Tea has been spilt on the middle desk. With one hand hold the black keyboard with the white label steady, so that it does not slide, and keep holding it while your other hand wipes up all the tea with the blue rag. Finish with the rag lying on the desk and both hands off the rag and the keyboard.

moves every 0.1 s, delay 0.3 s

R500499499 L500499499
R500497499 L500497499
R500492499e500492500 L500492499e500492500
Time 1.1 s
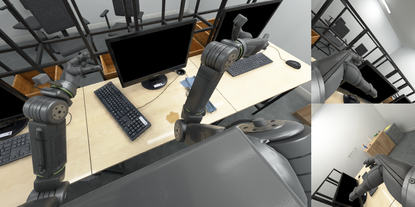C557 R581552354533501594594512467081t513490603i518589604m503590605r489590602l476588586e534618291 L444567336575498566566495425081t513510603i518411604m503411605r489410602l476412586e419618234

R501484499e500484499 L501484499e500484500
R501476498e500476500 L501476498e500476500
R501469498e500472504 L501469498e499473503
R500468498e499471505 L500468498e499472504
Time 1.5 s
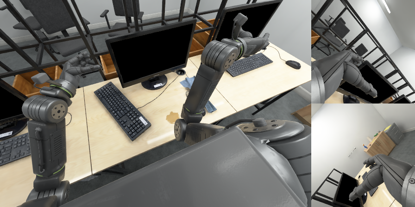C557 R581551354533501594594512467081t513490603i518589604m503590605r489590602l476588586e534617291 L444566336575498566566495425081t513510603i518411604m503411605r489410602l476412586e418618234

R500470499e500472503 L500470499e500473503
R500472499e500473502 L500472500e500473502
R500473499e500474500 L501473499e500474501
R501474499e500474499 L501474499e500474500
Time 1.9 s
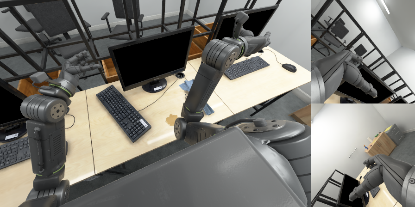C557 R581550354533501594594512467081t513490603i518589604m503590605r489590602l476588586e534618293 L444565336575498566566495425081t513510603i518411604m503411605r489410602l476412586e418619235

R501473499e500474499 L500473498e500474500
R501474499e500474499 L500473499e500473500
R500474499e500474499 L500474499e500473500
R500478498e500476495 L500478499e500475497
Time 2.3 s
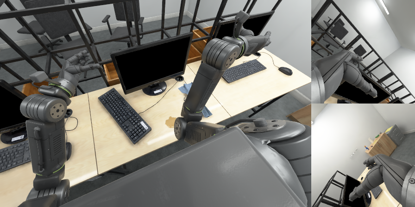C557 R582550354533501594594512467081t513490603i518589604m503590605r489590602l476588586e534617293 L444565336575498566566495425081t513510603i518411604m503411605r489410602l476412586e418618235

R500484498e500482493 L500485499e501480496
Le501489497
L501497498
hold
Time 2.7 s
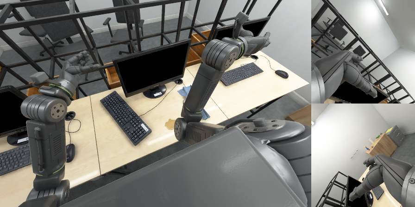C557 R581551354533501594594512467081t513490603i518589604m503590605r489590602l476588586e534617291 L444566336575498566566495425081t513510603i518411604m503411605r489410602l476412586e418618235

hold
hold
hold
hold
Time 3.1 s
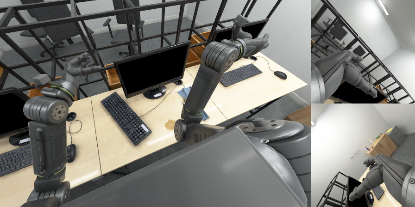C557 R581552354533501594594512467081t513490603i518589604m503590605r489590602l476588586e534618291 L444567336575498566566495425081t513510603i518411604m503411605r489410602l476412586e419618234

Li499500500m500504500r500501500
Li498500500m500524497r500515501l500505502
Li496500500m501545480r500540492l502528506
Li496500500m501546466r502553468l506550491
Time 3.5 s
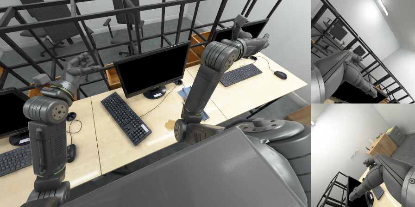C557 R581552354533501594594512467081t513490603i518589604m503590605r489590602l476588586e534618291 L444567336575498566566495425081t513510603i518411604m503411605r489410602l476412586e419618234

Lm501529462r502540454l506549467
Ll502528462
Ll501507474
Lm501500496l501499489
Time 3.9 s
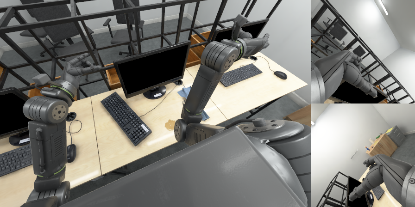C557 R581552354533501594594512467081t513490603i518589604m503590605r489590602l476588586e534618291 L444567336575498566566495425061t513510603i513412604m504463569r491466566l481467569e419618234

Lr500500498l501501497
Rr500499500 Lm500500499l501500498
Ri501500500r500485501l500495502
Ri502500500m501500500r501459492l502472506 Ll500499499
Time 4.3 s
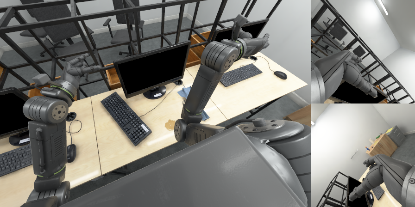C557 R581552354533501594594512467081t513490603i518589604m503590605r489590602l476588586e534618291 L444567336575498566566495425060t513511603i513412604m505463563r491467557l482468552e419618234

Rm502500500r502447467l506450491
Rr502461457l506451467
Rr501484464l502472461
Rr501497484
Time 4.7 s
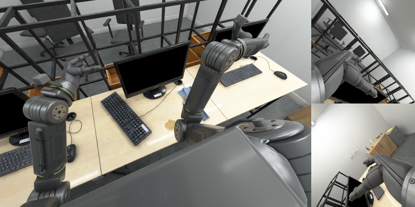C557 R581552354533501594594512467081t513490603i519589604m504590605r490550594l480561591e534618291 L444567336575498566566495425060t513511603i513412604m505463562r491467556l482468551e419618234

Rr500499494l501501491
R501501499t500502501i500495501m500498500r500500496l501501496 L500500499t500498501i500502501
R501506502499499500500t500507501i500490501m500492500 L501506500499500502500t500493501i500508501
R502515505498497499500t500511501i500486501m500488500 L503516501498500503500t500489501i500512501
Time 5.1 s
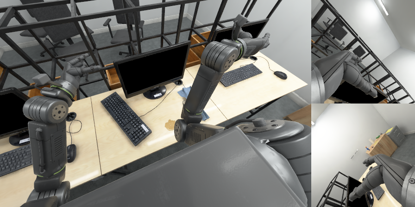C557 R581552354533501594594512467081t513489603i520589604m505590605r492533559l482533552e534618291 L444567336575498566566495425060t513511603i513412604m505463562r491467556l482468551e419618234

R503528511495494498500t500512501i500488500m500488500 L505530502495500506500t500488501i500512500
R505540516493492498500t500512500i500490500m500488500 L507543503493500509500i500511500
R506550519491490497500t500510500i500496500m500490500 L508554504491500511500i500511500
R507556518490488497500t500505500i500496500m500495500 L509559505490500513500t500496498i500512500
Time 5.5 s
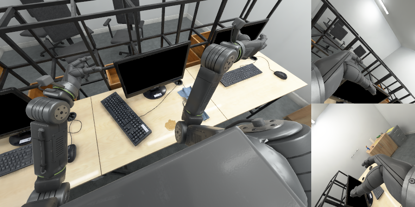C557 R582556356530503595595510470065t513500605i520575606m505579605r491534556l482533550e535620287 L445572337575502566566496425045t513501605i513424606m505463562r491467556l482468551e419619233

R506560513489487497500t500503500i500499500m500499500e530514456 L509562506490501513500t500492499i500511500e500502489
R506561505489487497500t500511499i500494499m500496499r500500499l500500499e547511451 L509563506490501514500t500490500i500505500e501502492
R505562496489488496500t500501500i500499500m500499500r501500500l500499500e563506444 L509563506490500513500t500489500i500504500e504502495
R504562488489488496500t500510499i500495500m500493499r500500499l500500499e572497440 L510563506490500513500t500496500
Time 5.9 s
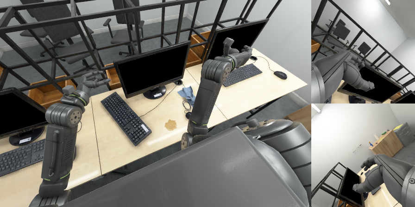C557 R583575363518513598598504481049t513508605i520569605m505570605r491534556l482533550e543625274 L448592339573520565567497426030t513493605i513438606m505463562r491467556l482468551e420620228

R504561483488487497500t500496500i500502500m500501500r500500501l500500501e572487440 L510563506490500513500t500494499i500510498m500500499r500500499l500500499
R503561481488487497500e563481445 L510563506489500514500t499500500i499501500m501500500r501500500
R503562483488487497500e547480454 L509563506489500514500t499496500m500500501
R502562487488487496500 L509563506489500513500t500493499i500504499m500499500
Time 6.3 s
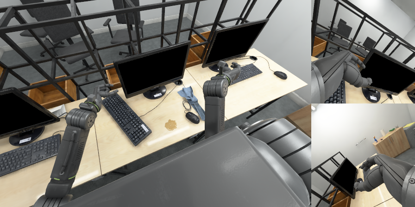C557 R584597360505525597600498496038t513515604i520566605m505566605r492534555l482533549e565625254 L451614342569538561567498426019t513485604i513443605m505463562r491467555l482467550e422621227

R503563491488487496500 L509563506490501513500t502481496i503516495m500500498r500500498l501499498
R503563494488487496500 L509563506490501513500t500499500i500498500m499500500r499500500l501500500
R504563496488487497500 L510563506490500513500m500500501
R504563498489487497500 L511562507490500513500
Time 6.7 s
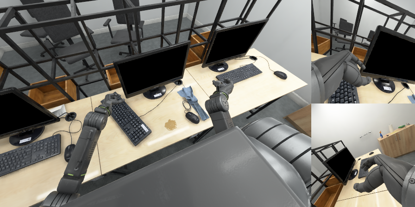C557 R585619356492538592599494512046t513510604i520568605m505569605r492534556l482533550e578619241 L453637344562556555567500425008t513476603i513449604m505463562r492467555l482467549e427623229

R504563499489487497500 L511560508492500511500l500500501
R504562499489487496500 L511557508494500508500
R503563500488487496500e509497512 L510547507
R503562502489488496500e505501517 L508535505
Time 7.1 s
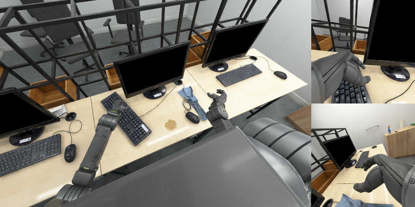C557 R585641356480550584596492528046t513510604i520569605m505569605r492534556l482533550e583616238 L456659347553570548566501425015t512480604i513442605m505463563r491467555l482467550e435624234

R500560506491490497500e497506522 L505520502
R497555510493493498500e489511526
R495544512
R494531511
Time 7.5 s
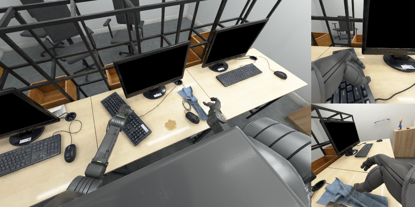C557 R586666357470562573590493543046t513510604i520569605m505569605r492534556l482533550e584616243 L459674349550573546566501425015t512480604i513442605m505463563r491467556l482467550e441623239

R495517507
hold
R499502500
hold
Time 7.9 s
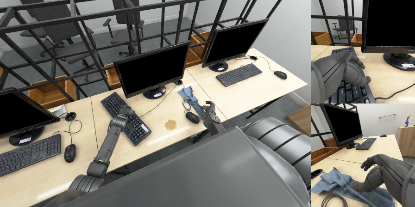C557 R585676360469564570589493545046t513510604i520569605m505569605r492534556l482533550e579620250 L460674349550573546566501425015t512480604i513442605m505463563r491467556l482467550e442623239

hold
hold
hold
hold
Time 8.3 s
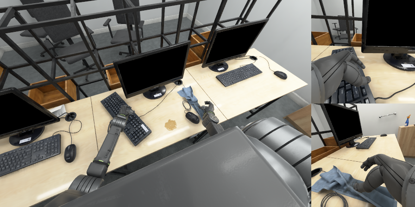C557 R584677361469564570589494545046t513510604i520569605m505569605r492534556l482533550e578621251 L460674349550573546566501425015t512480604i513442605m505463563r491467556l482467550e442623239

R499497498 L499499499
L498498499
hold
L499499499
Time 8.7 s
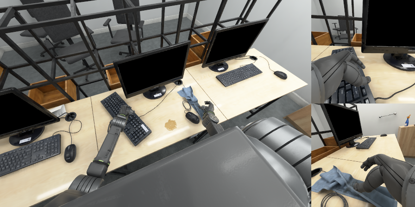C557 R584677360469564570589494545046t513510604i520569605m505569605r492534556l482533550e578620251 L460674349550573546566501425015t512480604i513442605m505463563r491467556l482467550e442623239

hold
hold
hold
L500504500
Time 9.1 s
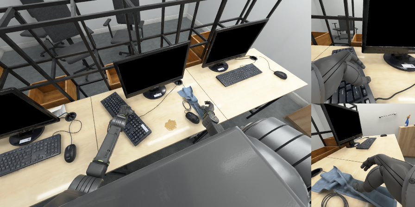C557 R584677360469564570589494545046t513510604i520569605m505569605r492534556l482533550e578620251 L459674349550573546566501425015t512480604i513442605m505463563r491467556l482467550e442623239

L502515503
L502524504
L502530502
L501528500
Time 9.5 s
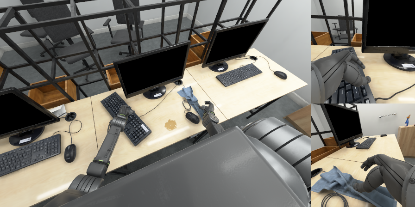C557 R584677360469564570589494545046t513510604i520569605m505569605r492534556l482533550e578620251 L460675350550573546566501425015t512480604i513442605m505463563r491467556l482467550e442623240

L500522499
L500515498
L500511499
L499510498
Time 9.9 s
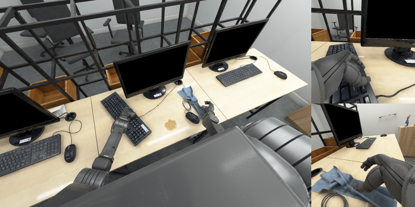C557 R584677360469564570589494545046t513510604i520569605m505569605r492534556l482533550e578620251 L460685350551573546566501425015t512480604i513442605m505463563r491467556l482467550e446621245

hold
L500507499t497500500
L500506499t497498500i499502500
L500505499t498493499i500506499m500500498r500499498l500500499
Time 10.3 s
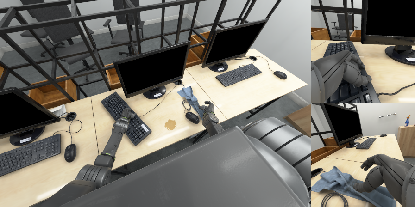C557 R584677361469564570589494545046t513510604i520569605m505569605r492534556l482533550e578621252 L460687352551572547566502425015t516480604i514442605m505463563r491467556l482467550e447621249

Lt498489498i500511498m500500497r500500497l500500498
Lt498489497i500511497l501500498
Lt498495499i500507499m500500497r500500498l501500498
L501504498t498501500i499500500m500500497r500500498l501499498
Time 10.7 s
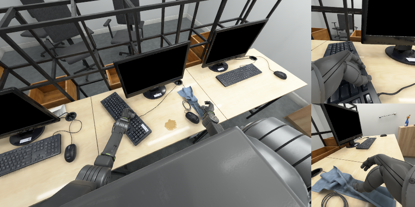C557 R584677361469564570589494545046t513510604i520569605m505569605r492534556l482533550e578620251 L460686351550573547566502425009t516475604i514444605m505463561r491466554l482467549e447621248

Lt497505501i499496501r500500498l500500498
Lt497506502i499494502m500500497r500499498l500500498
Lt498507502m500500499l500499499
Lt497507502i498493502m500500501r500499500l500499500
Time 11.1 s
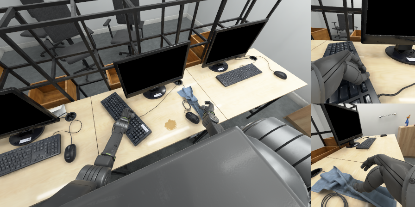C557 R584677361469564570589494545046t513510604i520569605m505569605r492534556l482533550e578620251 L460687351550573547566502425000t515470602i514451603m505463558r491466552l482467547e448621248

L500503498t497505502i499495502m500500502r500500502l500500501
Lm500500503l500501502
hold
Lt497503501i499497501r500500501
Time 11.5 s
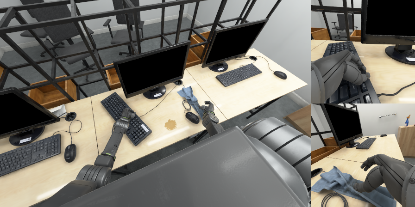C557 R584677361469564570589494545046t513510604i520569605m505569605r492534556l482533550e578620251 L460687351550573546566502425003t516472603i514450603m505463557r492466551l482466546e448621248

hold
hold
L500504499498500501500
L500504499497500502500
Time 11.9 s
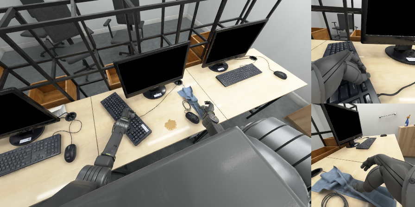C557 R584677361469564570589494545046t513510604i520569605m505569605r492534556l482533550e578620251 L460687351551573546566502425003t516472604i514450604m505463559r492466553l482467548e447621248

L501504499496500504500
L501503499495500505500
L501503499495500505500
hold
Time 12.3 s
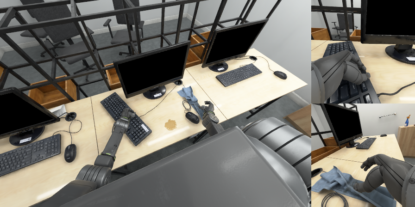C557 R584677361469564570589494545046t513510604i520569605m505569605r492534556l482533550e578620251 L460687351549575545566502425003t516472604i514450604m505463559r492466553l482467548e448621248

hold
L500504499
hold
hold
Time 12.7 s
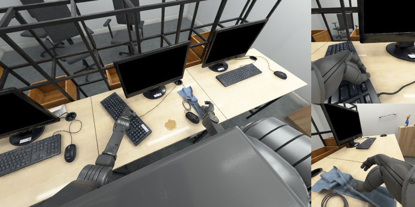C557 R584677361469564570589494545046t513510604i520569605m505569605r492534556l482533550e578620251 L460686351546578542566502425003t516472604i514450604m505463559r492466553l482467548e449621248

R499507501500497500500
R499516503500495499500
R498527506500492499500
R498535508500492499500
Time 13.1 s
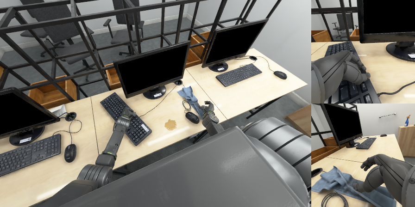C557 R584677361468564570589494546046t513510604i520569605m505569605r492534556l482533550e578621252 L460686351546578542566502425003t516472604i514450604m506463559r492466553l482467548e449621248

R497535506499494500500
R495530503
R494519501499498500500
hold
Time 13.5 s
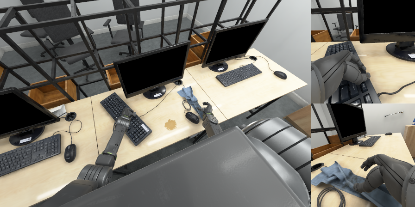C557 R584687363463564568584493553046t513510604i520569605m505569605r492534556l482533550e568624258 L460686351546578542566502425003t516472604i514450604m506463559r492466553l482467548e449621248

hold
Rt500504500i500497500m500498500
Rt500506500i500495500m500496500
hold
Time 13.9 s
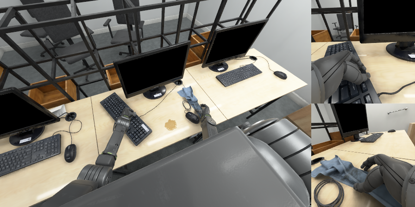C557 R583692363462564566583493555046t513510604i520569605m505569605r492534556l482533550e560626263 L460686351546578542566502425003t516472604i514450604m506463559r492466553l482467548e449621248

Rt500504500i500495500m500496500
Rt500504500i500496500m500496500
Ri500496500m500496500
Rt500504500i500496500m500496500
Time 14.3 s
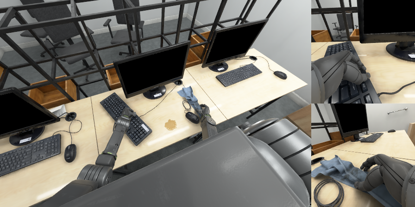C557 R583692363462564566583493555037t513515604i520564605m505566605r492534556l482533550e560626263 L460686351546578542566502425003t516472604i514450604m506463559r492466553l482467548e449621248

Rt500504500i500496500m500496500
Ri500496500m500496500
Rt500504500i500496500m500501500
Rt500504500i500496500
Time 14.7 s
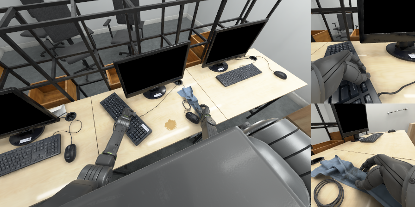C557 R583692363462564566583493555028t513519604i520558605m506562605r492534556l482533550e560626263 L460686351546578542566502425003t516472604i514450604m506463559r492466553l482467548e449621248

Rt500504500i500496500m500502500
Rt499504500i500496500
Rt499504500i500496500
Rt500504500i500496500
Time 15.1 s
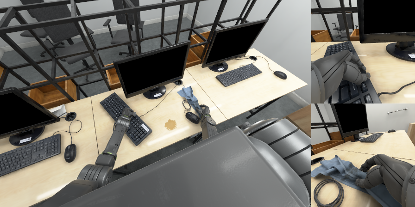C557 R583692363462564566583493555022t513523604i520554605m506562605r492534556l482533550e560626263 L460686351546578542566502425003t516472604i514450604m506463559r492466553l482467548e449620248

Rt500504500i500495500
Rt500504500i500495500
Rt500504500i500495500
Rt500504500i500495500
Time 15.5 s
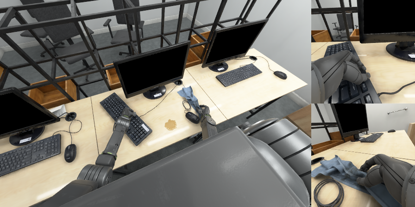C557 R583692363462564566583493555015t513528605i520549605m506562605r492534556l482533550e560626263 L460686351546578542566502425003t516472604i514450604m506463559r492466553l482467548e449621248

Rt500505500i500495500
Rt500505500i500494499
Rt500505499i500494498
Rt500507499
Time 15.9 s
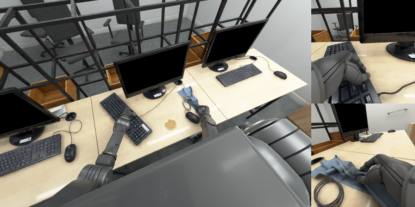C557 R583692363462564566583493555008t513532605i520544606m506562605r492534556l482533550e560626263 L460686351546578542566502425003t516472604i514450604m506463559r492466553l482467548e449621248

Rt500507499
Rt501507499
Rt502509498i498497499m500498500r500500499
Rt503515494i496493498m499494499r500500498l500500498
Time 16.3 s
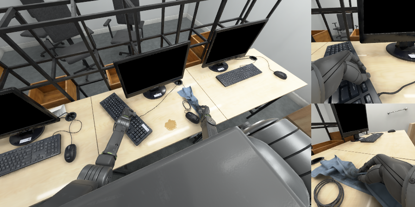C557 R583692363462564566583493555005t511534605i522542605m506562605r492534556l482533550e560626263 L460686351546578542566502425003t516472604i514450604m506463559r492466553l482467548e449621248

Rt503518492i496491496m499492498r500500497l501500498
hold
Rt505515494i497489496r500500498l501500498
Rm500497499r500500498
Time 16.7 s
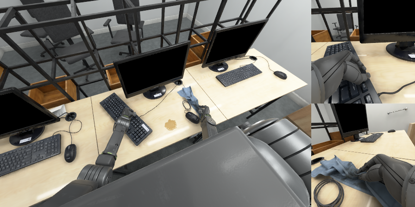C557 R583692364462564566583493555000t509539604i521543606m505558604r492534554l482533549e560626263 L460686351546578542566502425003t516472604i514450604m506463559r492466553l482467548e449621248

Rr500500498l500500498
Rr500500498l500500498
Rm500496499r500500498
Rr500500498l500500498
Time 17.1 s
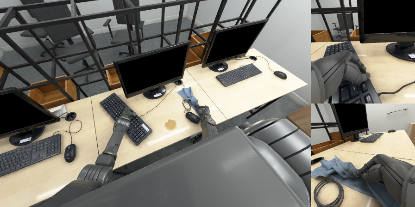C557 R583692363462564566583493555000t508542603i522539605m505557604r492534552l482533547e560626263 L460686351546578542566502425003t516472604i514450604m506463559r492466553l482467548e449621248

Rr500500498
Rr500501498l500501498
hold
Rr500501499
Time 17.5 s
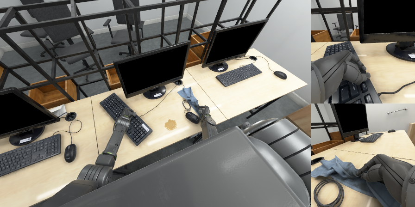C557 R583692363462564566583493555000t508542603i522539605m505557604r492533550l482533545e560626263 L460686351546578542566502425003t516472604i514450604m506463559r492466553l482467548e449621248

R500501500r500501499l500501499
hold
hold
Rt506516494i495492497m500495499r499501499
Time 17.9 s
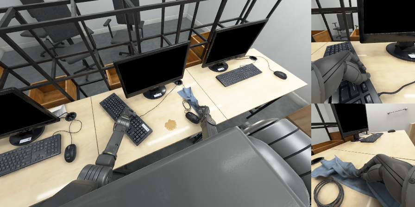C557 R583692364462564566583493555000t508542603i522539605m505556604r492535548l482535543e560626263 L460686351546578542566502425003t516472604i514450604m506463559r492466553l482467548e449621248

Rt506519491i494491495m500493498
Rt507522489i494489494m500492497
Rt508526486i493486493m499490496
Rt508528484i493486493m499488495
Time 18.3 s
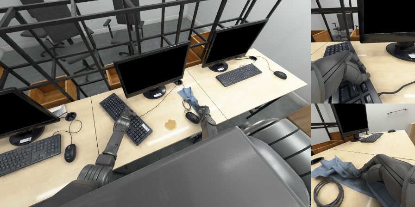C557 R583692364462564566583493555000t508542603i522540605m505557604r491536547l482535543e560626263 L460686351546578542566502425003t516472604i514450604m506463559r492466553l482467548e449620248

Rt509529483i493485492m499487495
R500501500
hold
hold
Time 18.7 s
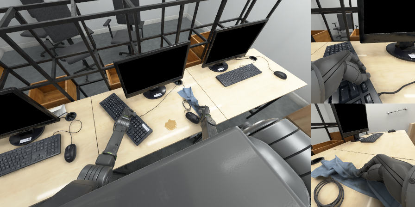C557 R583692364462564566583493555000t507543603i520540605m505557604r491536547l482535543e560626264 L460686351546578542566502425003t516472604i514450604m506463559r492466553l482467548e449621248

R500492500
R499481500
R496464498t509525486i494486493m500489496e563482475
R491453494t509527484i494485492m500488495e569474475
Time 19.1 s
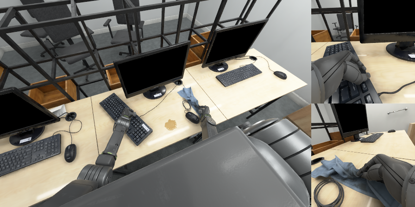C557 R583691364462565566584493554000t507544603i521540605m505557604r491536547l482535543e561626263 L460686351546578542566502425003t516472604i514450604m506463559r492466553l482467548e449620248

R486445491t509528483i493484492m500487495
R483440490
R480437489500498500500
R478437488500497500500
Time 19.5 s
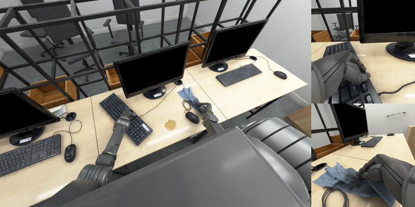C557 R581677363463565567584492554000t507544603i520540605m505557604r491536547l482535543e583618254 L460687351546578542566502425003t516472604i514450604m506463559r492466553l482467548e448620248

R475438487501496499500
R473439486502495499500e524477490
R472441485502495499500e519480491
R474444486502495499500e516483494
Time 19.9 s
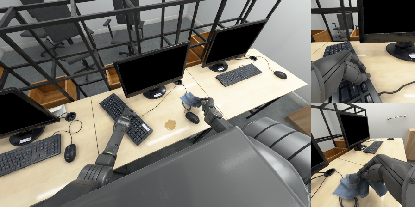C557 R574656359462565566583493556000t507544603i521539605m505557604r491536547l482535543e598608250 L460687351546578542566502425003t516472604i514450604m506463559r492466553l482467548e449620248

R478454488502496499500e513486497
R484466492502497499500e509490499
R491480496e505495500
Re502498500
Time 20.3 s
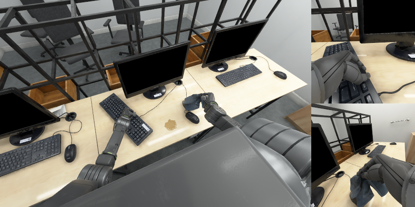C557 R566638353459565564580491560000t507544603i521539605m505557604r491536547l482535543e604602248 L460686351546578542566502425003t516472604i514450604m506463559r492466553l482467548e449620248

R498496500t508522489i495488494m500490497
Rt507513495i496492497m500495499r500501499l500500499
Rt507511496
Rt508512495
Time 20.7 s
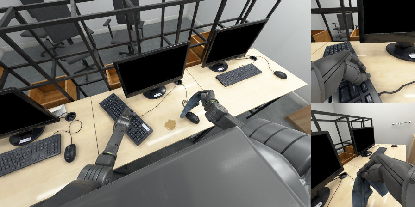C557 R563633352459564564579490561000t507544603i520539605m505557604r491536547l482535543e605600248 L460686351546578542566502425003t516472604i514450604m506463559r492466553l482467548e449621248

hold
Rl500500501
Ri498490496r500500501
hold
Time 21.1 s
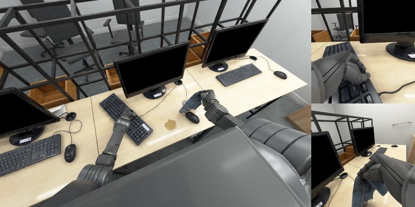C557 R563633352458564564579490561000t505543602i519541605m505557605r491536546l481535542e605600248 L460686351546578542566502425003t516472604i514450604m506463559r492466553l482467548e449621248

hold
hold
hold
hold
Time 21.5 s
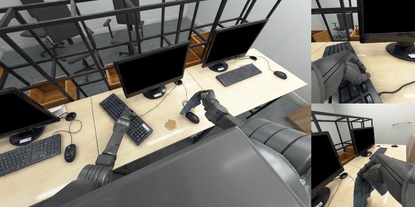C557 R563633352458564564579490561000t506543602i519540605m505557605r491536547l481535543e605600248 L460686351546578542566502425003t516472604i514450604m506463559r492466553l482467548e449621248

hold
hold
hold
hold
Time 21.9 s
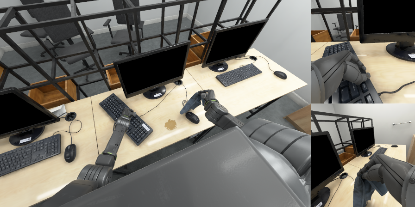C557 R563633352458564564579490561000t506543602i519540605m505557605r491536547l481535543e605600248 L460686351546578542566502425003t516472604i514450604m506463559r492466553l482467548e449621248

hold
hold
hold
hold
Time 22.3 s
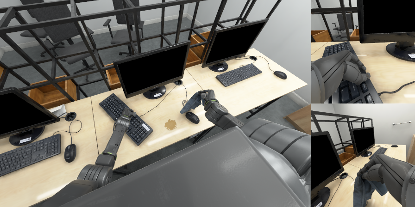C557 R563633352458564564579490561000t506543602i519540605m505557605r491536547l481535543e605600248 L460686351546578542566502425003t516472604i514450604m506463559r492466553l482467548e449621248

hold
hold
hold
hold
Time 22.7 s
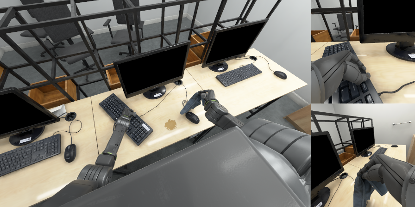C557 R563633352458564564579490561000t506543602i519540605m505557605r491536547l481535543e605600248 L460686351546578542566502425003t516472604i514450604m506463559r492466553l482467548e449621248

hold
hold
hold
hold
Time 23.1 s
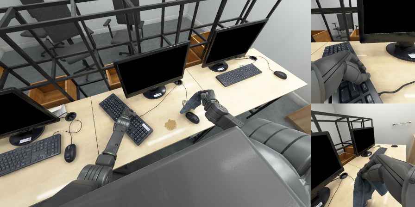C557 R563633352458564564579490561000t506543602i519540605m505557605r491536547l481535543e605600248 L460686351546578542566502425003t516472604i514450604m506463559r492466553l482467548e449621248

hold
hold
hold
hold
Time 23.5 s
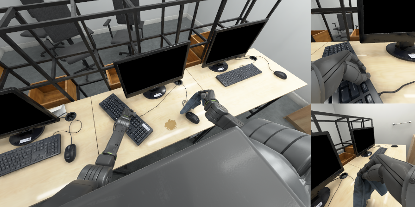C557 R563633352458564564579490561000t506543602i519540605m505557605r491536547l481535543e605600248 L460686351546578542566502425003t516472604i514450604m506463559r492466553l482467548e449621248

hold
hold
L500503499
hold
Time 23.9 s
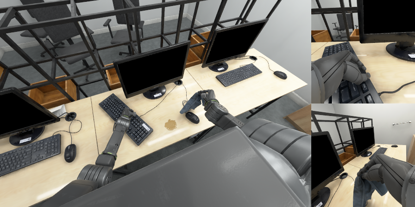C557 R563633352458564564579490561000t506543602i519540605m505557605r491536547l481535543e605600248 L460686351546578542566502425003t516472604i514450604m506463559r492466553l482467548e449621248

hold
L500502498
hold
hold
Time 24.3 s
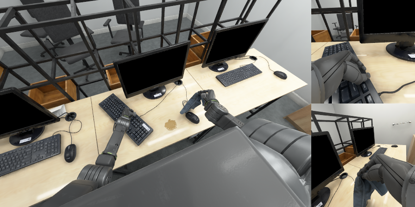C557 R563633352458564564579490561000t506543602i519540605m505557605r491536547l481535543e605600248 L460686351546578542566502425003t516472604i514450604m506463559r492466553l482467548e449621248

hold
hold
hold
R491501495500499500500
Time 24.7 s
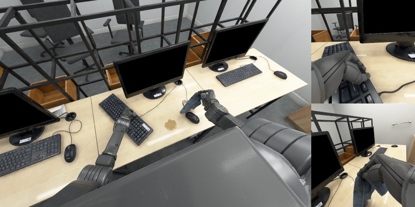C557 R563633352458564564579490561000t506543602i519540605m505557605r491536547l481535543e605600248 L460686351546578542566501425003t516472604i514450604m506463559r492466553l482467548e449621248

R482503489500498499500
R468506481501497499500
R457509474501496498500
R448511468501495498500e473521481
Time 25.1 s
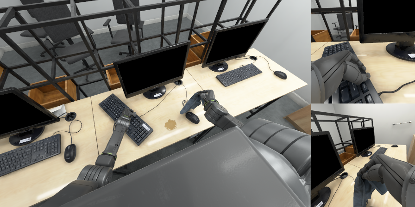C557 R561633351458564564578490562000t506543602i519540605m505557605r491536547l481535543e604601247 L460686351546578542566501425003t516472604i514450604m506463559r492466553l482467548e448621248

R444512466501494498500t508514495m500493498e469522479
R443516466502493498500t508512496m500494498
R446523467502494498500t509516494i497490496m500493498
R455533473501495499500t509519491i496488494m500491497
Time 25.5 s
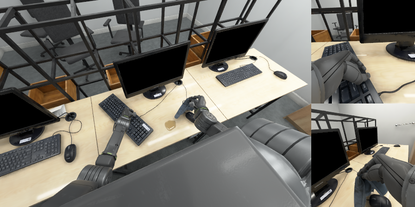C557 R545637341457565563575487565000t506543602i519540605m505557605r491536547l481535543e596608242 L460686351546578542566501425003t516472604i514450604m506463559r492466553l482467548e449621248

R466543480501496499500t510523489i495486493m500489496
R480549487500497500500t510526486i494485492m500488495
R490551493t510528484i493486492m499486494
R497550497t510529482i493486492m499485493
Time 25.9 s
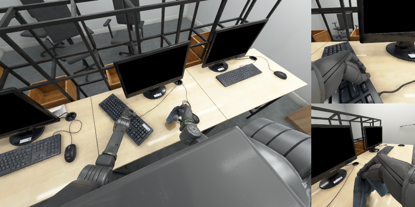C557 R529647332454564561570484569000t507544603i520538604m505557605r491536547l481535543e585614235 L460686351546578542566501425003t516472604i514450604m506463559r492466553l482467548e449621248

R499549499m499485494
R500549499t511529483
R500549499
R501549499
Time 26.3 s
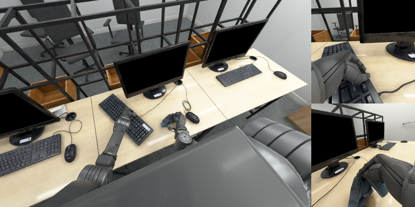C557 R527665330453564561569484570000t506545602i520536603m505558604r491536547l481535543e578617235 L460686351546578542566501425003t515472604i514450604m506463559r492466553l482467548e449621248

R500547499
R500541499
R500533499
R500520499
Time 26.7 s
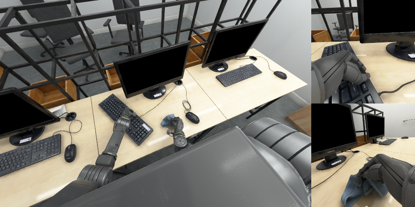C557 R527682330453564561569484570000t506545602i520536603m505558605r491536547l481535543e573621239 L460686351546578542566501425003t515472604i514450604m506463559r492466553l482467548e449621248

R500510499
Rt510522489i495491495m500488496r500500499
Rt508513495i497494498m500492498l501500499
Rt508512496i497495498m500493498
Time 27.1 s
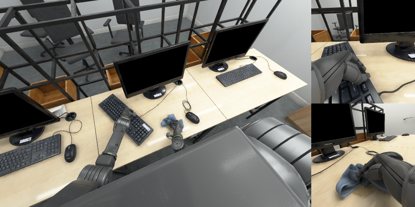C557 R527690330453564561569484570000t506545602i520536603m505558605r491536547l481535543e570622242 L460686351546578542566501425003t515472604i514450604m506463559r492466553l482467548e449621248

hold
hold
hold
Rl500500501
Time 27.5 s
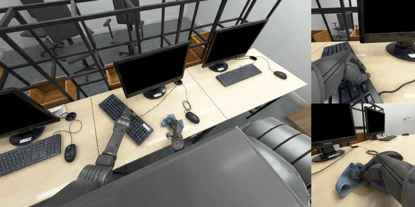C557 R527691330453564561569484570000t505544602i519539604m505558605r491536546l482535542e570623242 L460686351546578542566501425003t515472604i514449604m506463559r492466553l482467548e449621248

hold
hold
hold
hold
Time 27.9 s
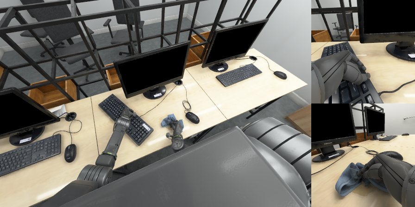C557 R527691330453564561569484570000t505544602i519539605m505558605r491536546l482535543e570622242 L460686351546578542566501425003t515472604i514449604m506463559r492466553l482467548e449621248

hold
hold
R501500501
R504501504
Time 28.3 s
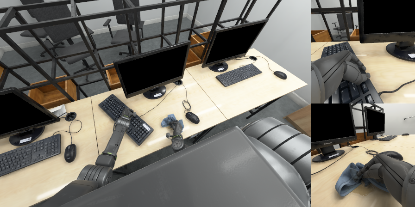C557 R527691330453564561569484570000t505544602i519539605m505558605r491536546l481535543e570622242 L460686351546578542566501425003t515472604i514449604m506463559r492466553l482467548e449621248

R504502506
R497501507
R490500503
R487499495
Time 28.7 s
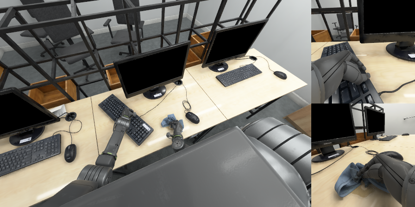C557 R528691331453564561569484570000t505544602i519539605m505558605r491536546l481535543e570623243 L460686351546578542566501425003t515472604i514449604m506463559r492466553l482467548e449621248

R490500487
R499500483
R508500484
R516500491
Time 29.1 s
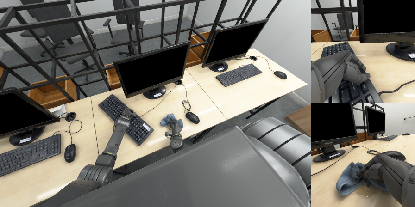C557 R524691330453564561569484570000t505544602i519539605m505558605r491536546l481535543e568623243 L460686351546578542566501425003t515472604i514449604m506463559r492466553l482467548e449621248

R519500498
R518500507
R514500514
R507500518
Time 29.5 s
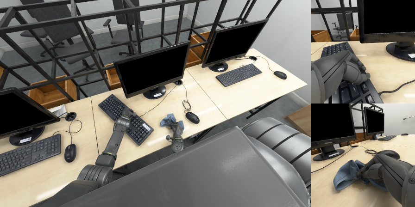C557 R528691327453564560569484570000t505544602i519539605m505558605r491536546l481535543e571622240 L460686351546578542566501425003t515472604i514449604m506463559r492466553l482467548e449621248

R501500520
R493500519
R487500516
R482500510
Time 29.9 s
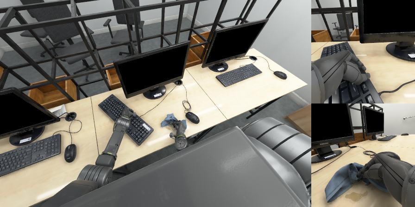C557 R532691332453564560569484570000t505544602i519539605m505558605r491536546l481535543e572622243 L460686351546578542566501425003t515472604i514449604m506463559r492466553l482467548e449621248

R479500504
R479500498
R480500492 L500502499
R483500486
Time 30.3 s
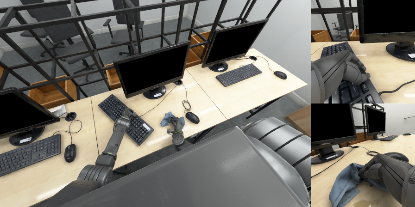C557 R526691336453564561569484570000t505544602i519539605m505558605r491536546l481535543e568624246 L460686351546578542566501425004t515472604i514449604m506463559r492466553l482467548e449621248

R488500481
R493500479
R499500478
R505500479
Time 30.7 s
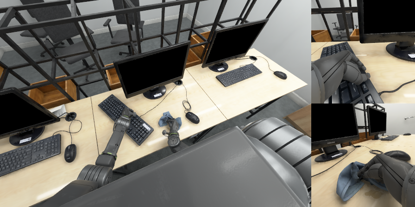C557 R520691331453565560569484570000t505544602i519539605m505558605r491536546l481535543e564624244 L460686351546578542566501425004t515472604i514449604m506463559r492466553l482467548e449621248

R510500481
R515500484
R519500488
R521500493
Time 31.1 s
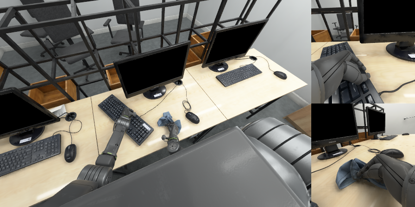C557 R522691325453565560569484570000t505544602i519539605m505558605r491536546l481535543e566623239 L460686351546578542566501425004t515472604i514449604m506463559r492466553l482467548e449621248

R522500499
R521500505
R519500510
R516500514
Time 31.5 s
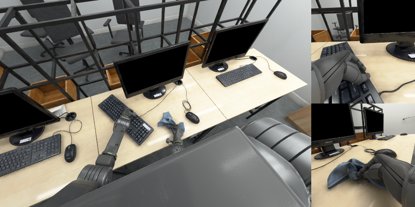C557 R529691323453564560569484570000t505544602i519539605m505558605r491536546l481535543e571621237 L460686351546578542566501425004t515472604i514449604m506463559r492466553l482467548e449621248

R513500517
R508500520
R503500522 Lt498502500m500501501r500500501l501500501
R497500521
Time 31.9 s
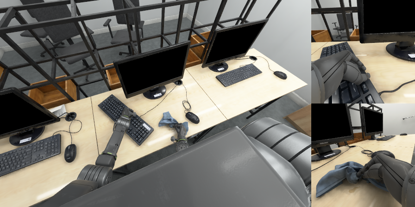C557 R534691327453564560569484570000t505544602i519539605m505558605r491536546l481535543e574620240 L460686351546578542566501425004t515472604i513448604m506463559r492466553l482467548e449621248

R493500520
R488500518
R484500515
R481500511
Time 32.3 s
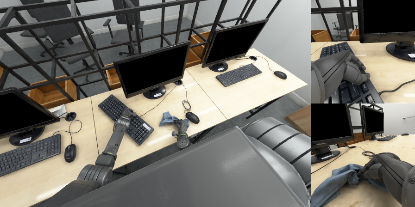C557 R534692334453564560569484570000t505544602i519539605m505558605r491536546l481535543e572622244 L460687351546578542566501425004t515472603i513447605m506464561r492466554l482467549e449621248

R478500506 L500502499
R478500501
R478500496 Lt497502501
R480500492
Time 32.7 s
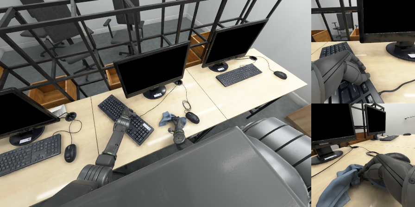C557 R527692339453564561569484570000t505544602i519539605m505558605r491536546l481535543e567624247 L460687351546578542566501425004t516472603i513447605m506464561r492466554l483467549e449621248

R484500491
R490500493
hold
hold
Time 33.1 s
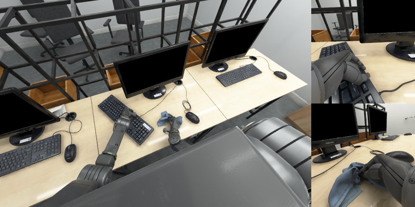C557 R521692337453564561569484570000t505544602i519539605m505558605r491536546l481535543e563625246 L460687351546578542566501425004t516472603i513447605m506464561r492466554l483467549e449621248

hold
hold
hold
hold
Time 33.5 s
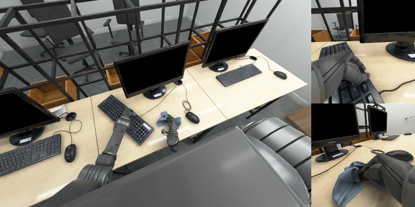C557 R520692336453564561569484570000t505544602i519539605m505558605r491536546l481535543e563625246 L460687351546578542566501425004t516472603i513447605m506464561r492466554l483467549e449621248

R495500497
R490500493
R488500482
R490500469
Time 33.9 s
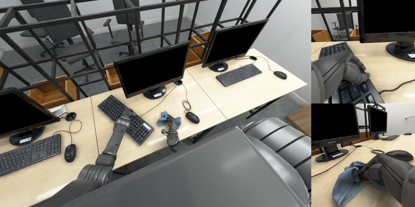C557 R520692336453564561569484570000t505544602i519539605m505558605r491536546l481535543e562625246 L460687351546578542566501425004t516472603i513447605m506464561r492466554l483467549e449621248

R502500461
R517500460t509515494i497491496m500491497
R533500470t510518492i497489495m500490497
R544500483t511521490i497487494m500488496
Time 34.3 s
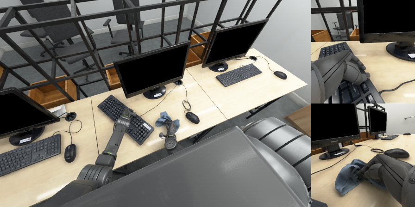C557 R517692327453565560569484570000t505544602i519539605m505558605r491536546l481535543e562624240 L461687351546578542566501425004t516472603i513447605m506464561r492466554l483467549e449620248

R546501501t513524488i498484492m500487495
R544500518t512525486m499486494
R532500533t511517493i498494497m499490497
R520499543t509510497i501502501m499492498
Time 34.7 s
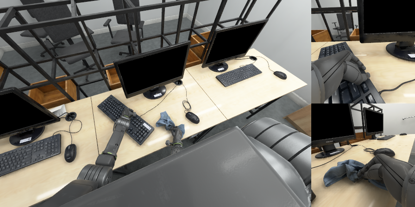C557 R532692321453564560569484570000t505546602i517532601m506559605r491536546l481535543e572620236 L460687351546578542566501425003t516471603i513447605m506464561r492466554l483467549e449621248

R492500491
Ri500499500
Rm499491497
R497499492500500500500
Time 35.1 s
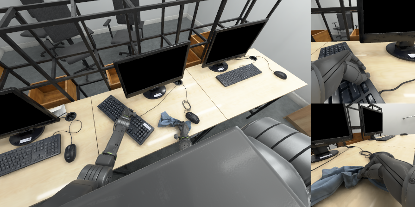C557 R537692329453564560569484570000t505547601i518533602m506560606r491536546l481535543e574620240 L460687351546578542566501425004t516472603i513447605m506464561r492466554l483467549e449621248

hold
hold
R501500501
R506500506
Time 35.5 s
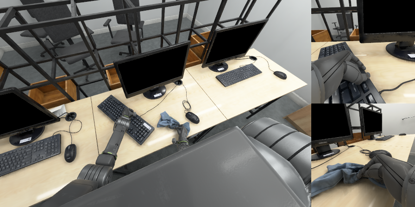C557 R535692323453565560569485570000t506547601i518533602m505560606r491536546l481535543e574620236 L460687351546578542566501425004t516471603i513447605m506464561r492466554l483467549e449620248

R510500516
R511500530
R504500541 L500503499
R489500545
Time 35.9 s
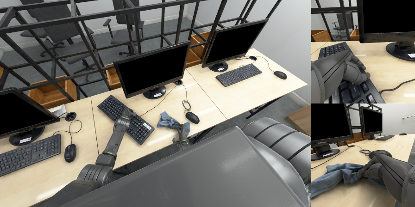C557 R536692325453565560569485571000t506547601i518533602m505560606r491536546l481535543e575620238 L460687351546578542566501425004t516471603i513447605m506464561r492466554l483467549e449620248

R472500540 L499502499
R457500528
R450500510
R449500490
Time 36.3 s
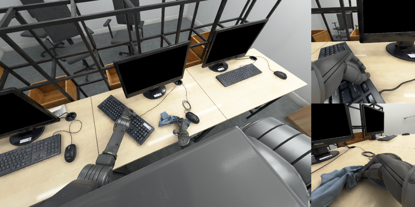C557 R534692339453564560569484570000t506547601i518533602m505560606r491536546l481535543e570623247 L460687351546578542566501425004t516471603i513447605m506464561r492466554l483467549e449620248

R456499473
R470499458t508511496m500490497 L500502498
R487500450t509514494i498497499m500488496
R507500448t509517491i498496497m499486495
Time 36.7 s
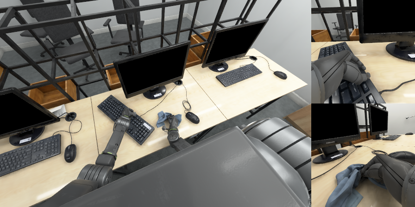C557 R518692338453565560569484570000t506547601i518533602m505560606r491536546l481535543e559626247 L460687351546578542566501425004t516472603i513447605m506464561r492466554l483467549e449620248

R524500454t510520489i497494496m499485494
R540500466t510523486i496493495m499483493
R548501481t511524485i497493496m499481492
R552501500
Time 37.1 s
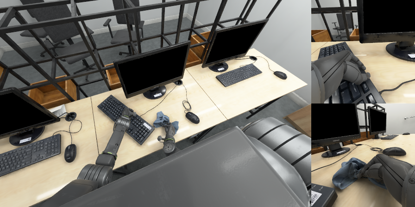C557 R517692322453565560569484570000t506548601i517531601m506560606r491536546l481535543e562623236 L461687351546578542566501425004t516472603i513447605m506464561r492466554l483467549e449620248

R544500518t509518490i498497498m498483494
R524500535t508510496i500499500m499488496l500500499
R501500546 L499503499
R484500550t509513493i499498499m500486495
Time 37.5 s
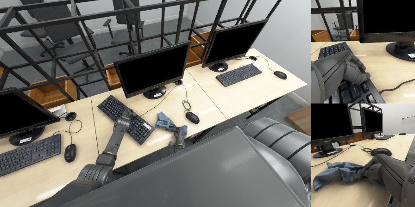C557 R533692320453565560569485571000t507550600i517531601m506561606r491536546l481535543e573619234 L460687351546578542566501425004t516472603i513447605m506464561r492466554l483467549e449620248

R477500551500499500500t509517491i497495497m499485494l501500500
R477500553500496500500
R482500555500493500500t507508496i499498499m499489496
R491500557500491500500t508510496m499488496 L500502498
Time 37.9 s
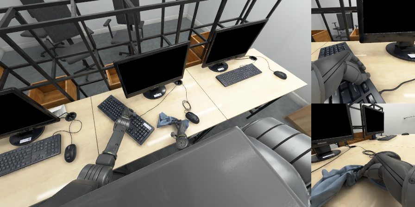C557 R531692336453564560569485571000t507549601i518533602m506561606r491536546l481535542e568623244 L460687351546578542566501425004t516472603i513447605m506464561r492466554l483467549e449620249

R497500557500489500500t508513493i499497498m499486495
R502500556500487500500t509517491i498494496m499485494
R505500551499488500500t510520489i497492496m499483494
R507500541499490499500t510522487i497493496m499482493
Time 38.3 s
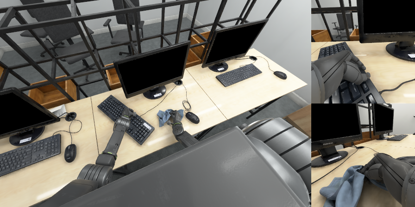C557 R527692357446564555560484578000t506549601i517532601m505561606r491536546l482535542e564625260 L461687351546578542566501425004t516472603i513447605m506464561r492466554l483467549e449620248

R506499528499493499500t511523485i497492495m499481492
R503500515
R501500506500498500500i497493495 L499502498
Rt510520488i498495497m500482493
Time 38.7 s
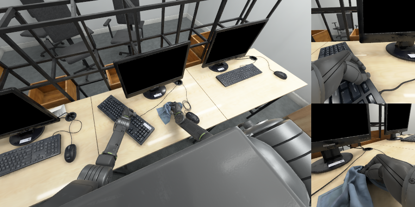C557 R528692370441564548552484584000t506549600i517531601m505561606r491536546l482535542e566622276 L461687351546578542566501425004t516472603i513447605m506464561r492466554l483467549e449621248

Rt511523486i497494497m500481493
hold
hold
hold
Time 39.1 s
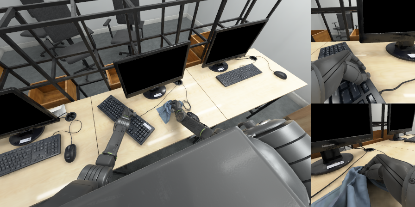C557 R528692371440564547550484585000t506550600i517531601m505561606r491536546l482535542e566621279 L460687351546578542566501425004t516472603i513447605m506464561r492466554l483467549e449621248

R498499493500501500500
R497499486500502500500
R494500473500504500500
R492500462500507500500
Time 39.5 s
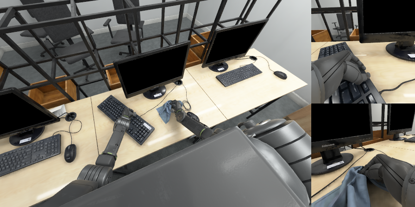C557 R528692370440564548551484585000t506550600i517531601m505561606r491536546l482535542e566622278 L460687351546578542566501425004t516472603i513447605m506464561r492466554l483467549e449621248

R491499453500508500500
R490499448500509500500
R490500447500508500500
R489500448500507500500
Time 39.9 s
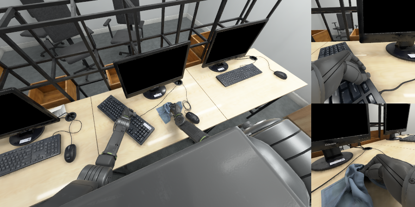C557 R526692360443564551555484582000t506550600i517531601m505561606r491536546l482535542e565625265 L460687351546578542566501425004t516472603i513447605m506464561r492466554l483467549e449621248

R488500451500505500500
R487500455
R482500462
R477500470
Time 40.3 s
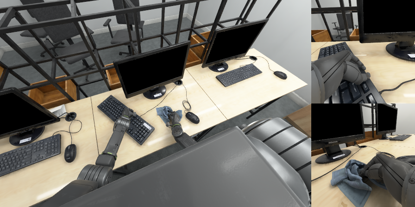C557 R523692341448565556562484576000t506550600i517531601m505561606r491536546l482535542e562625249 L460687351546578542566501425004t516472603i513447605m506464561r492466554l483467549e449621248

R474500482
R472500495
R475500508
R480500517t509517490i498496497m499483494
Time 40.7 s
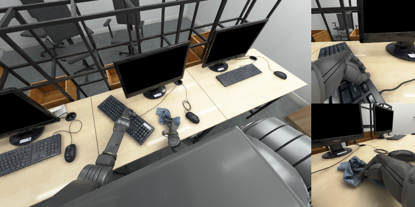C557 R517692333448565556563484576000t506550600i517531601m505561606r491536546l482535542e560625242 L460687351546578542566501425004t516472603i513447605m506464561r492466554l483467549e449621248

R486500524t508510496i500499500m500487496 L500503499
R491500529t508506498i500501501m500489497
R497500535 L500502499
R502500540
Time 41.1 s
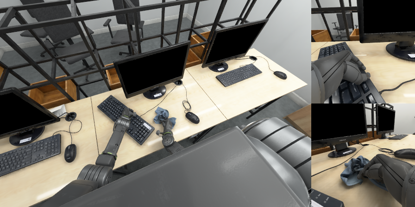C557 R509692337448565556563484576000t506550600i517531601m505561606r491536546l482535542e554626246 L460687351546578542566501425004t516472603i513447605m506464561r492466554l483467549e449620248

R510500542500498500500i499497498
R519500542500497500500t508509496i499496498m499489496
R528500540500494500500
R535500538500493500500t508512494i498497498m499487495
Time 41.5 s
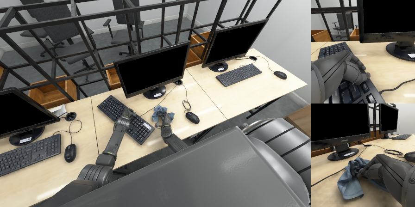C557 R510692350448564556562484576000t507549601i518534603m506561606r491536546l482535542e551627256 L461687351546578542566501425004t516472603i513447605m506464561r492466554l483467549e449620248

R538500535500492500500t508515492i498495497m499485494
R538500532500492500500t509518490i497495497m499484494
R533500527499493500500t509521488i497495497m499482493
R527500521499495500500i497494496
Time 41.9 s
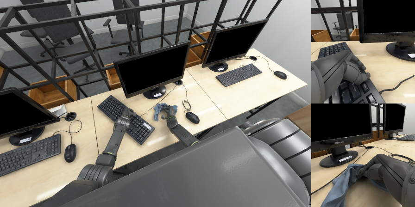C557 R520692363444564552556484581000t507549600i517532601m505561606r491536546l482535542e558626268 L461687351546578542566501425004t516472603i513447605m506464561r492466554l483467549e449620248

R517500513499497500500i497494497
R508500506500498500500t510523485i497494496m499481492
hold
Ri496492495
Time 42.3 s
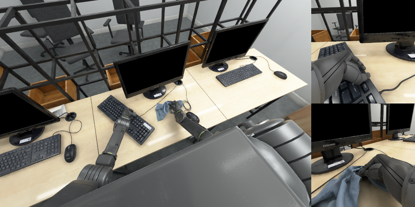C557 R529692371440564548551485585000t507550600i517531601m505561606r491536546l482535542e566622277 L460687351546578542566501425004t516472603i513447605m506464561r492466554l483467549e449620248

hold
hold
hold
Rt510520488i498495497m500482493r500500501l500500501
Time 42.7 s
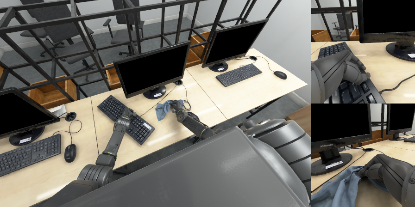C557 R530692371440564547550484585000t507550600i517531601m505561606r491536546l482535542e567621279 L461687351546578542566501425004t516472603i513447605m506464561r492466554l483467549e449620248

R499499499t507499500i502508503m500492497r500498502
R499498499t504473505i505528506m500506499r500499504l501499504
R499497499t504456504i503537504m499513499r500498507l501498505
R499497499t502455503i501535502m500516500r500499507 L499501498t496506501i499497501
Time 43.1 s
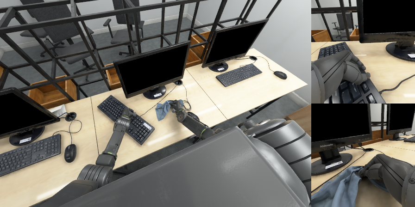C557 R530692371440564547550484585000t507549600i518534602m506561606r492535548l482535543e567621278 L461687351546578542566501425004t516472603i513447605m506464561r492466554l483467549e449620248

R499497499t502470499m500510500 L499499498t496511501i499492501m500500501r500500501l500500501
Rt501482498i498516497m500503500r500500502l500500501 L500493499t496515501i499488500m500500502e492501498
R499497498t500489498i498511497r500500501l500500501 L501484500t497514501i500489500r500500501l500500501e486501496
R501491497m500499500l500500501 L500470501t497511500r500500501e479502492
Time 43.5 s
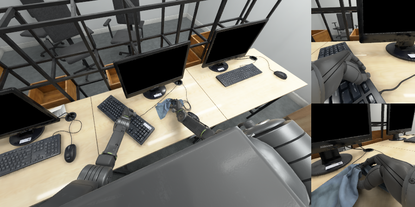C557 R530692371440564547550485585052t513508605i520570606m505575605r492534555l482533548e567622277 L460686351546578542566501425007t516474604i513445605m506464561r492466554l482467549e449621247

R503482496t500501500l500500501 L498461499t499504500i500498500e477503488
R506471494t500508501i501494501m500498500l500500501e508504473 L495459494t500501500e477504485
R510462493501500500500t500515502i501488502m500494500r500500498l500500499e526496479 L491463490t500499500e478503484
R512457490t500521500i500485502m500491499l500500498 L490468488
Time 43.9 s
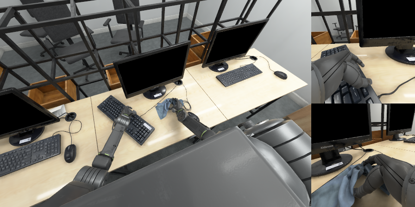C557 R530689370440564547550485585067t513498603i519580603m505575605r492534555l482533549e567622273 L460678351545579542566501425026t512488604i513434605m506464562r492466555l482467550e443621244

R515454486t500514500i500489501r500500497l501500498 L490475489t500499500
R516458484t500493499i501504500m500504500r500500501l500500501 L493483492
R514466485t500487500i501508500 L495490495
R509477489l500500502
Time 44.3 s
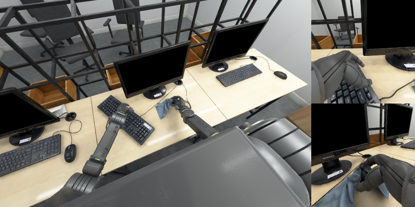C557 R535676368440564548550484585037t513517604i519566605m505567604r492534554l482533547e580619268 L457667348545579542566501425025t512487604i512434605m506464562r492466555l482467550e437622239

R504487493r500500501
Rl500500501
hold
hold
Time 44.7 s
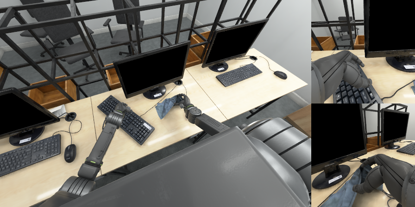C557 R538667364440564547550484585056t513505604i520574605m505574605r492534555l482533549e591612267 L456665347546579541566501425025t512487604i512434605m506464562r492466555l482467550e435623238

hold
hold
hold
R500499498
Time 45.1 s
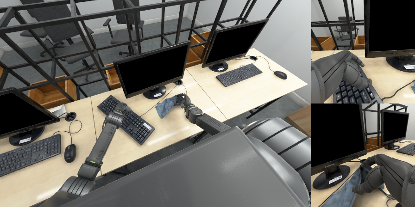C557 R539666364440564547550484585057t513504604i520574605m505574605r492534555l482533550e592612267 L456665347546579541566501425025t512487604i512434605m506464562r492466555l482467550e435623237

hold
hold
hold
hold
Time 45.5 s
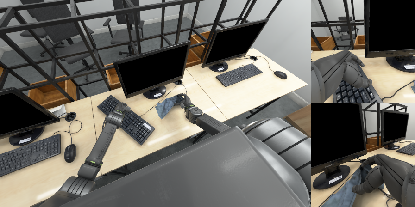C557 R539666364440564547550484585057t513504604i520574605m505574605r492534555l482533550e592612267 L456665347546579541566501425025t512487604i512434605m506464562r492466555l482467550e435623238

hold
hold
R498501500498501497500t500498500i500502500m500502500
R496503501496503494500t500493500i500508500m500508500
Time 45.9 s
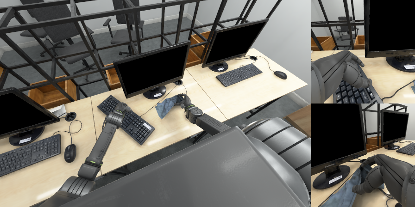C557 R539666364440564547550484585057t513504604i520574605m505574605r492534555l482533550e592612267 L456665347546579541566501425025t512487604i512434605m506464562r492466555l482467550e435623238

R494507502494505489500t500488500i500513500m500513501
R493511502492507486500t500487499m500513500
R491513502490508483500i500506499
R491514502489508482500i500503499
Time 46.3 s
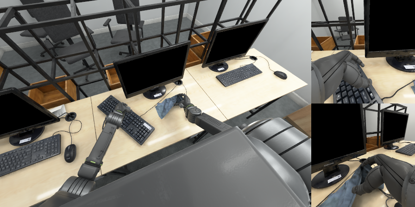C557 R538668364445569547552484584071t513498605i520582606m505581605r492534555l482533550e592611270 L456665347546579541566501425025t512487604i512434605m506464562r492466555l482467550e435623238

R490514502488508481500
R490514502488508481500
R490514502488508481500
R489514503488508482500
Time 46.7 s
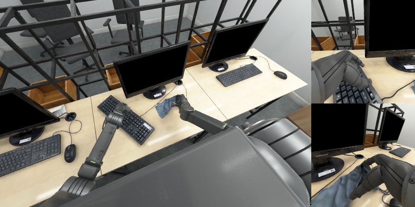C557 R536673365465584542556483581081t513490603i520587605m505589605r492534555l482533550e587613277 L456665347546579541566501425025t512487604i512434605m506464562r492466555l482467550e435623237

R489514503489508482500e458513514
R490513503489508482500e454513510
R491511502491507485500e457511507
R493508501493505489500e466508506
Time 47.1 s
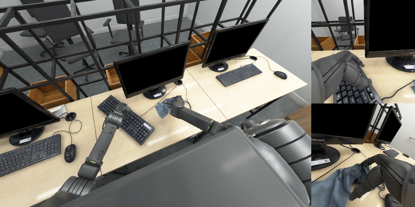C557 R533679366488594532560482578081t513490603i520589604m505589605r492534555l482533550e575617283 L456665347546579541566501425025t512487604i512434605m506464562r492466555l482467550e435623237

R496505500496503493500
hold
hold
hold
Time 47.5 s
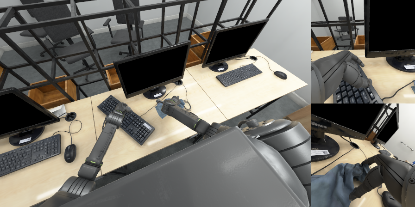C557 R532682367504597523562480575081t513489603i520589604m505589605r492534555l482533550e564620285 L456665347546579541566501425025t512487604i512434605m506464562r492466555l482467550e435623237

hold
Ri499501500
Ri498501500m499487500
Ri495500500m499461488
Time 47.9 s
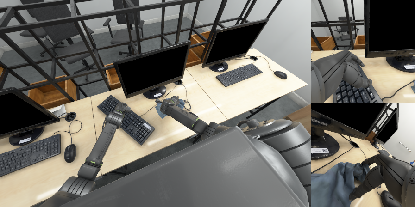C557 R531683367505597523562479575081t513489603i520589604m505589605r492534555l482533550e563620285 L456665347546579541566501425025t512487604i512434605m506464562r492466555l482467550e435623237

Ri494500500m500453471
Rm501463460
Ri497500500m501483468
hold
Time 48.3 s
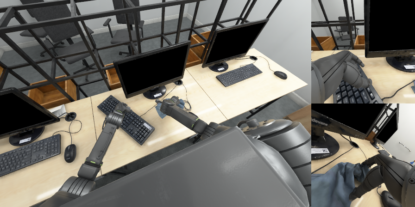C557 R531683367505597523562479575069t513489603i516589604m504554595r492534555l482533550e563620285 L456665347546579541566501425025t512487604i512434605m506464562r492466555l482467550e435623237

hold
hold
hold
hold
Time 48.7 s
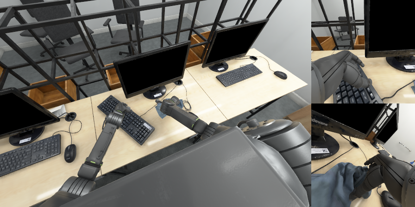C557 R532683367505597523562479575061t513489603i513588604m505537563r492534555l482533550e563620285 L456665347546579541566501425025t512487604i512434605m506464562r492466555l482467550e435623237

hold
R501495498502499502500
R503488498504497505500e512501489
R507480497507493510500e524501480
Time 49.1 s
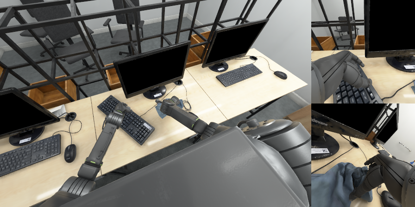C557 R531683367505597523562479575061t513489603i513589604m505537563r492534555l482533550e563620285 L456665347546579541566501425025t512487604i512434605m506464562r492466555l482467550e435623237

R511473496509491513500
R516471494511489515500
R521472494512488516500
R525475493512488517500
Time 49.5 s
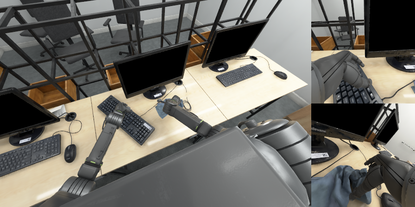C557 R533677367494596529560480578061t513489603i513589604m505537563r492534555l482533550e570620280 L456665347546579541566501425025t512487604i512434605m506464562r492466555l482467550e435623237

R529477492512488517500e551476480
R530480492512488516500e547474480
R530482492512488516500
R525485493510490513500
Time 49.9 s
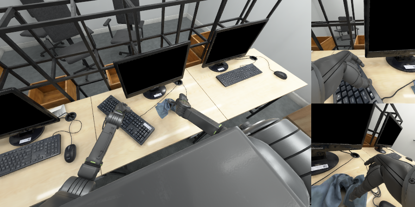C557 R542667365469586540552480583061t513489603i513589604m505537563r492534555l482533550e587614272 L456665347546579541566501425025t512487604i512434605m506464562r492466555l482467550e435623237

R519488494507493510500
R511493496504496506500
hold
hold
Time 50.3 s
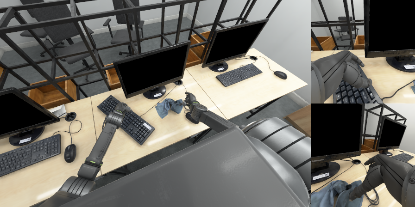C557 R549663363453576544546478586061t513489603i513589604m505537563r492534555l482533550e598607266 L456665347546579541566501425025t512487604i512434605m506464562r492466555l482467550e434623238

hold
hold
hold
hold
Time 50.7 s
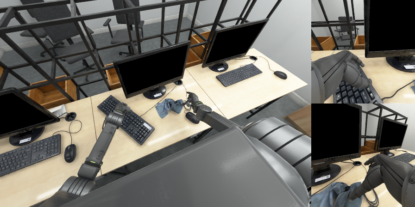C557 R550662363451574545545478587061t513489603i513589604m505537563r492534555l482533550e599607265 L456665347546579541566501425025t512487604i512434605m506464562r492466555l482467550e435623238

hold
hold
hold
hold
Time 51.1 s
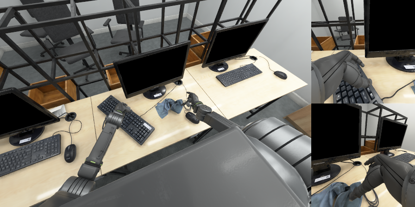C557 R550662363451574545545478586061t513489603i513589604m505537563r492534555l482533550e599607265 L456665347546579541566501425025t512487604i512434605m506464562r492466555l482467550e435623238

hold
hold
hold
hold
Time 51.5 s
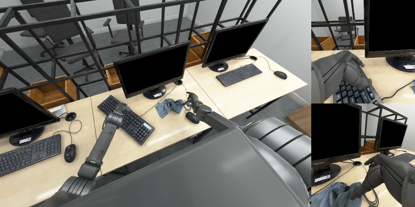C557 R550662363451574545545478586061t513489603i513589604m505537563r492534555l482533550e599607265 L456665347546579541566501425025t512487604i512434605m506464562r492466555l482467550e435623238

hold
hold
hold
hold
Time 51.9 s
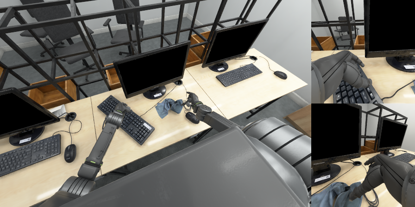C557 R550662363451574545545478586061t513489603i513589604m505537563r492534555l482533550e599607265 L456665347546579541566501425025t512487604i512434605m506464562r492466555l482467550e435623238

done
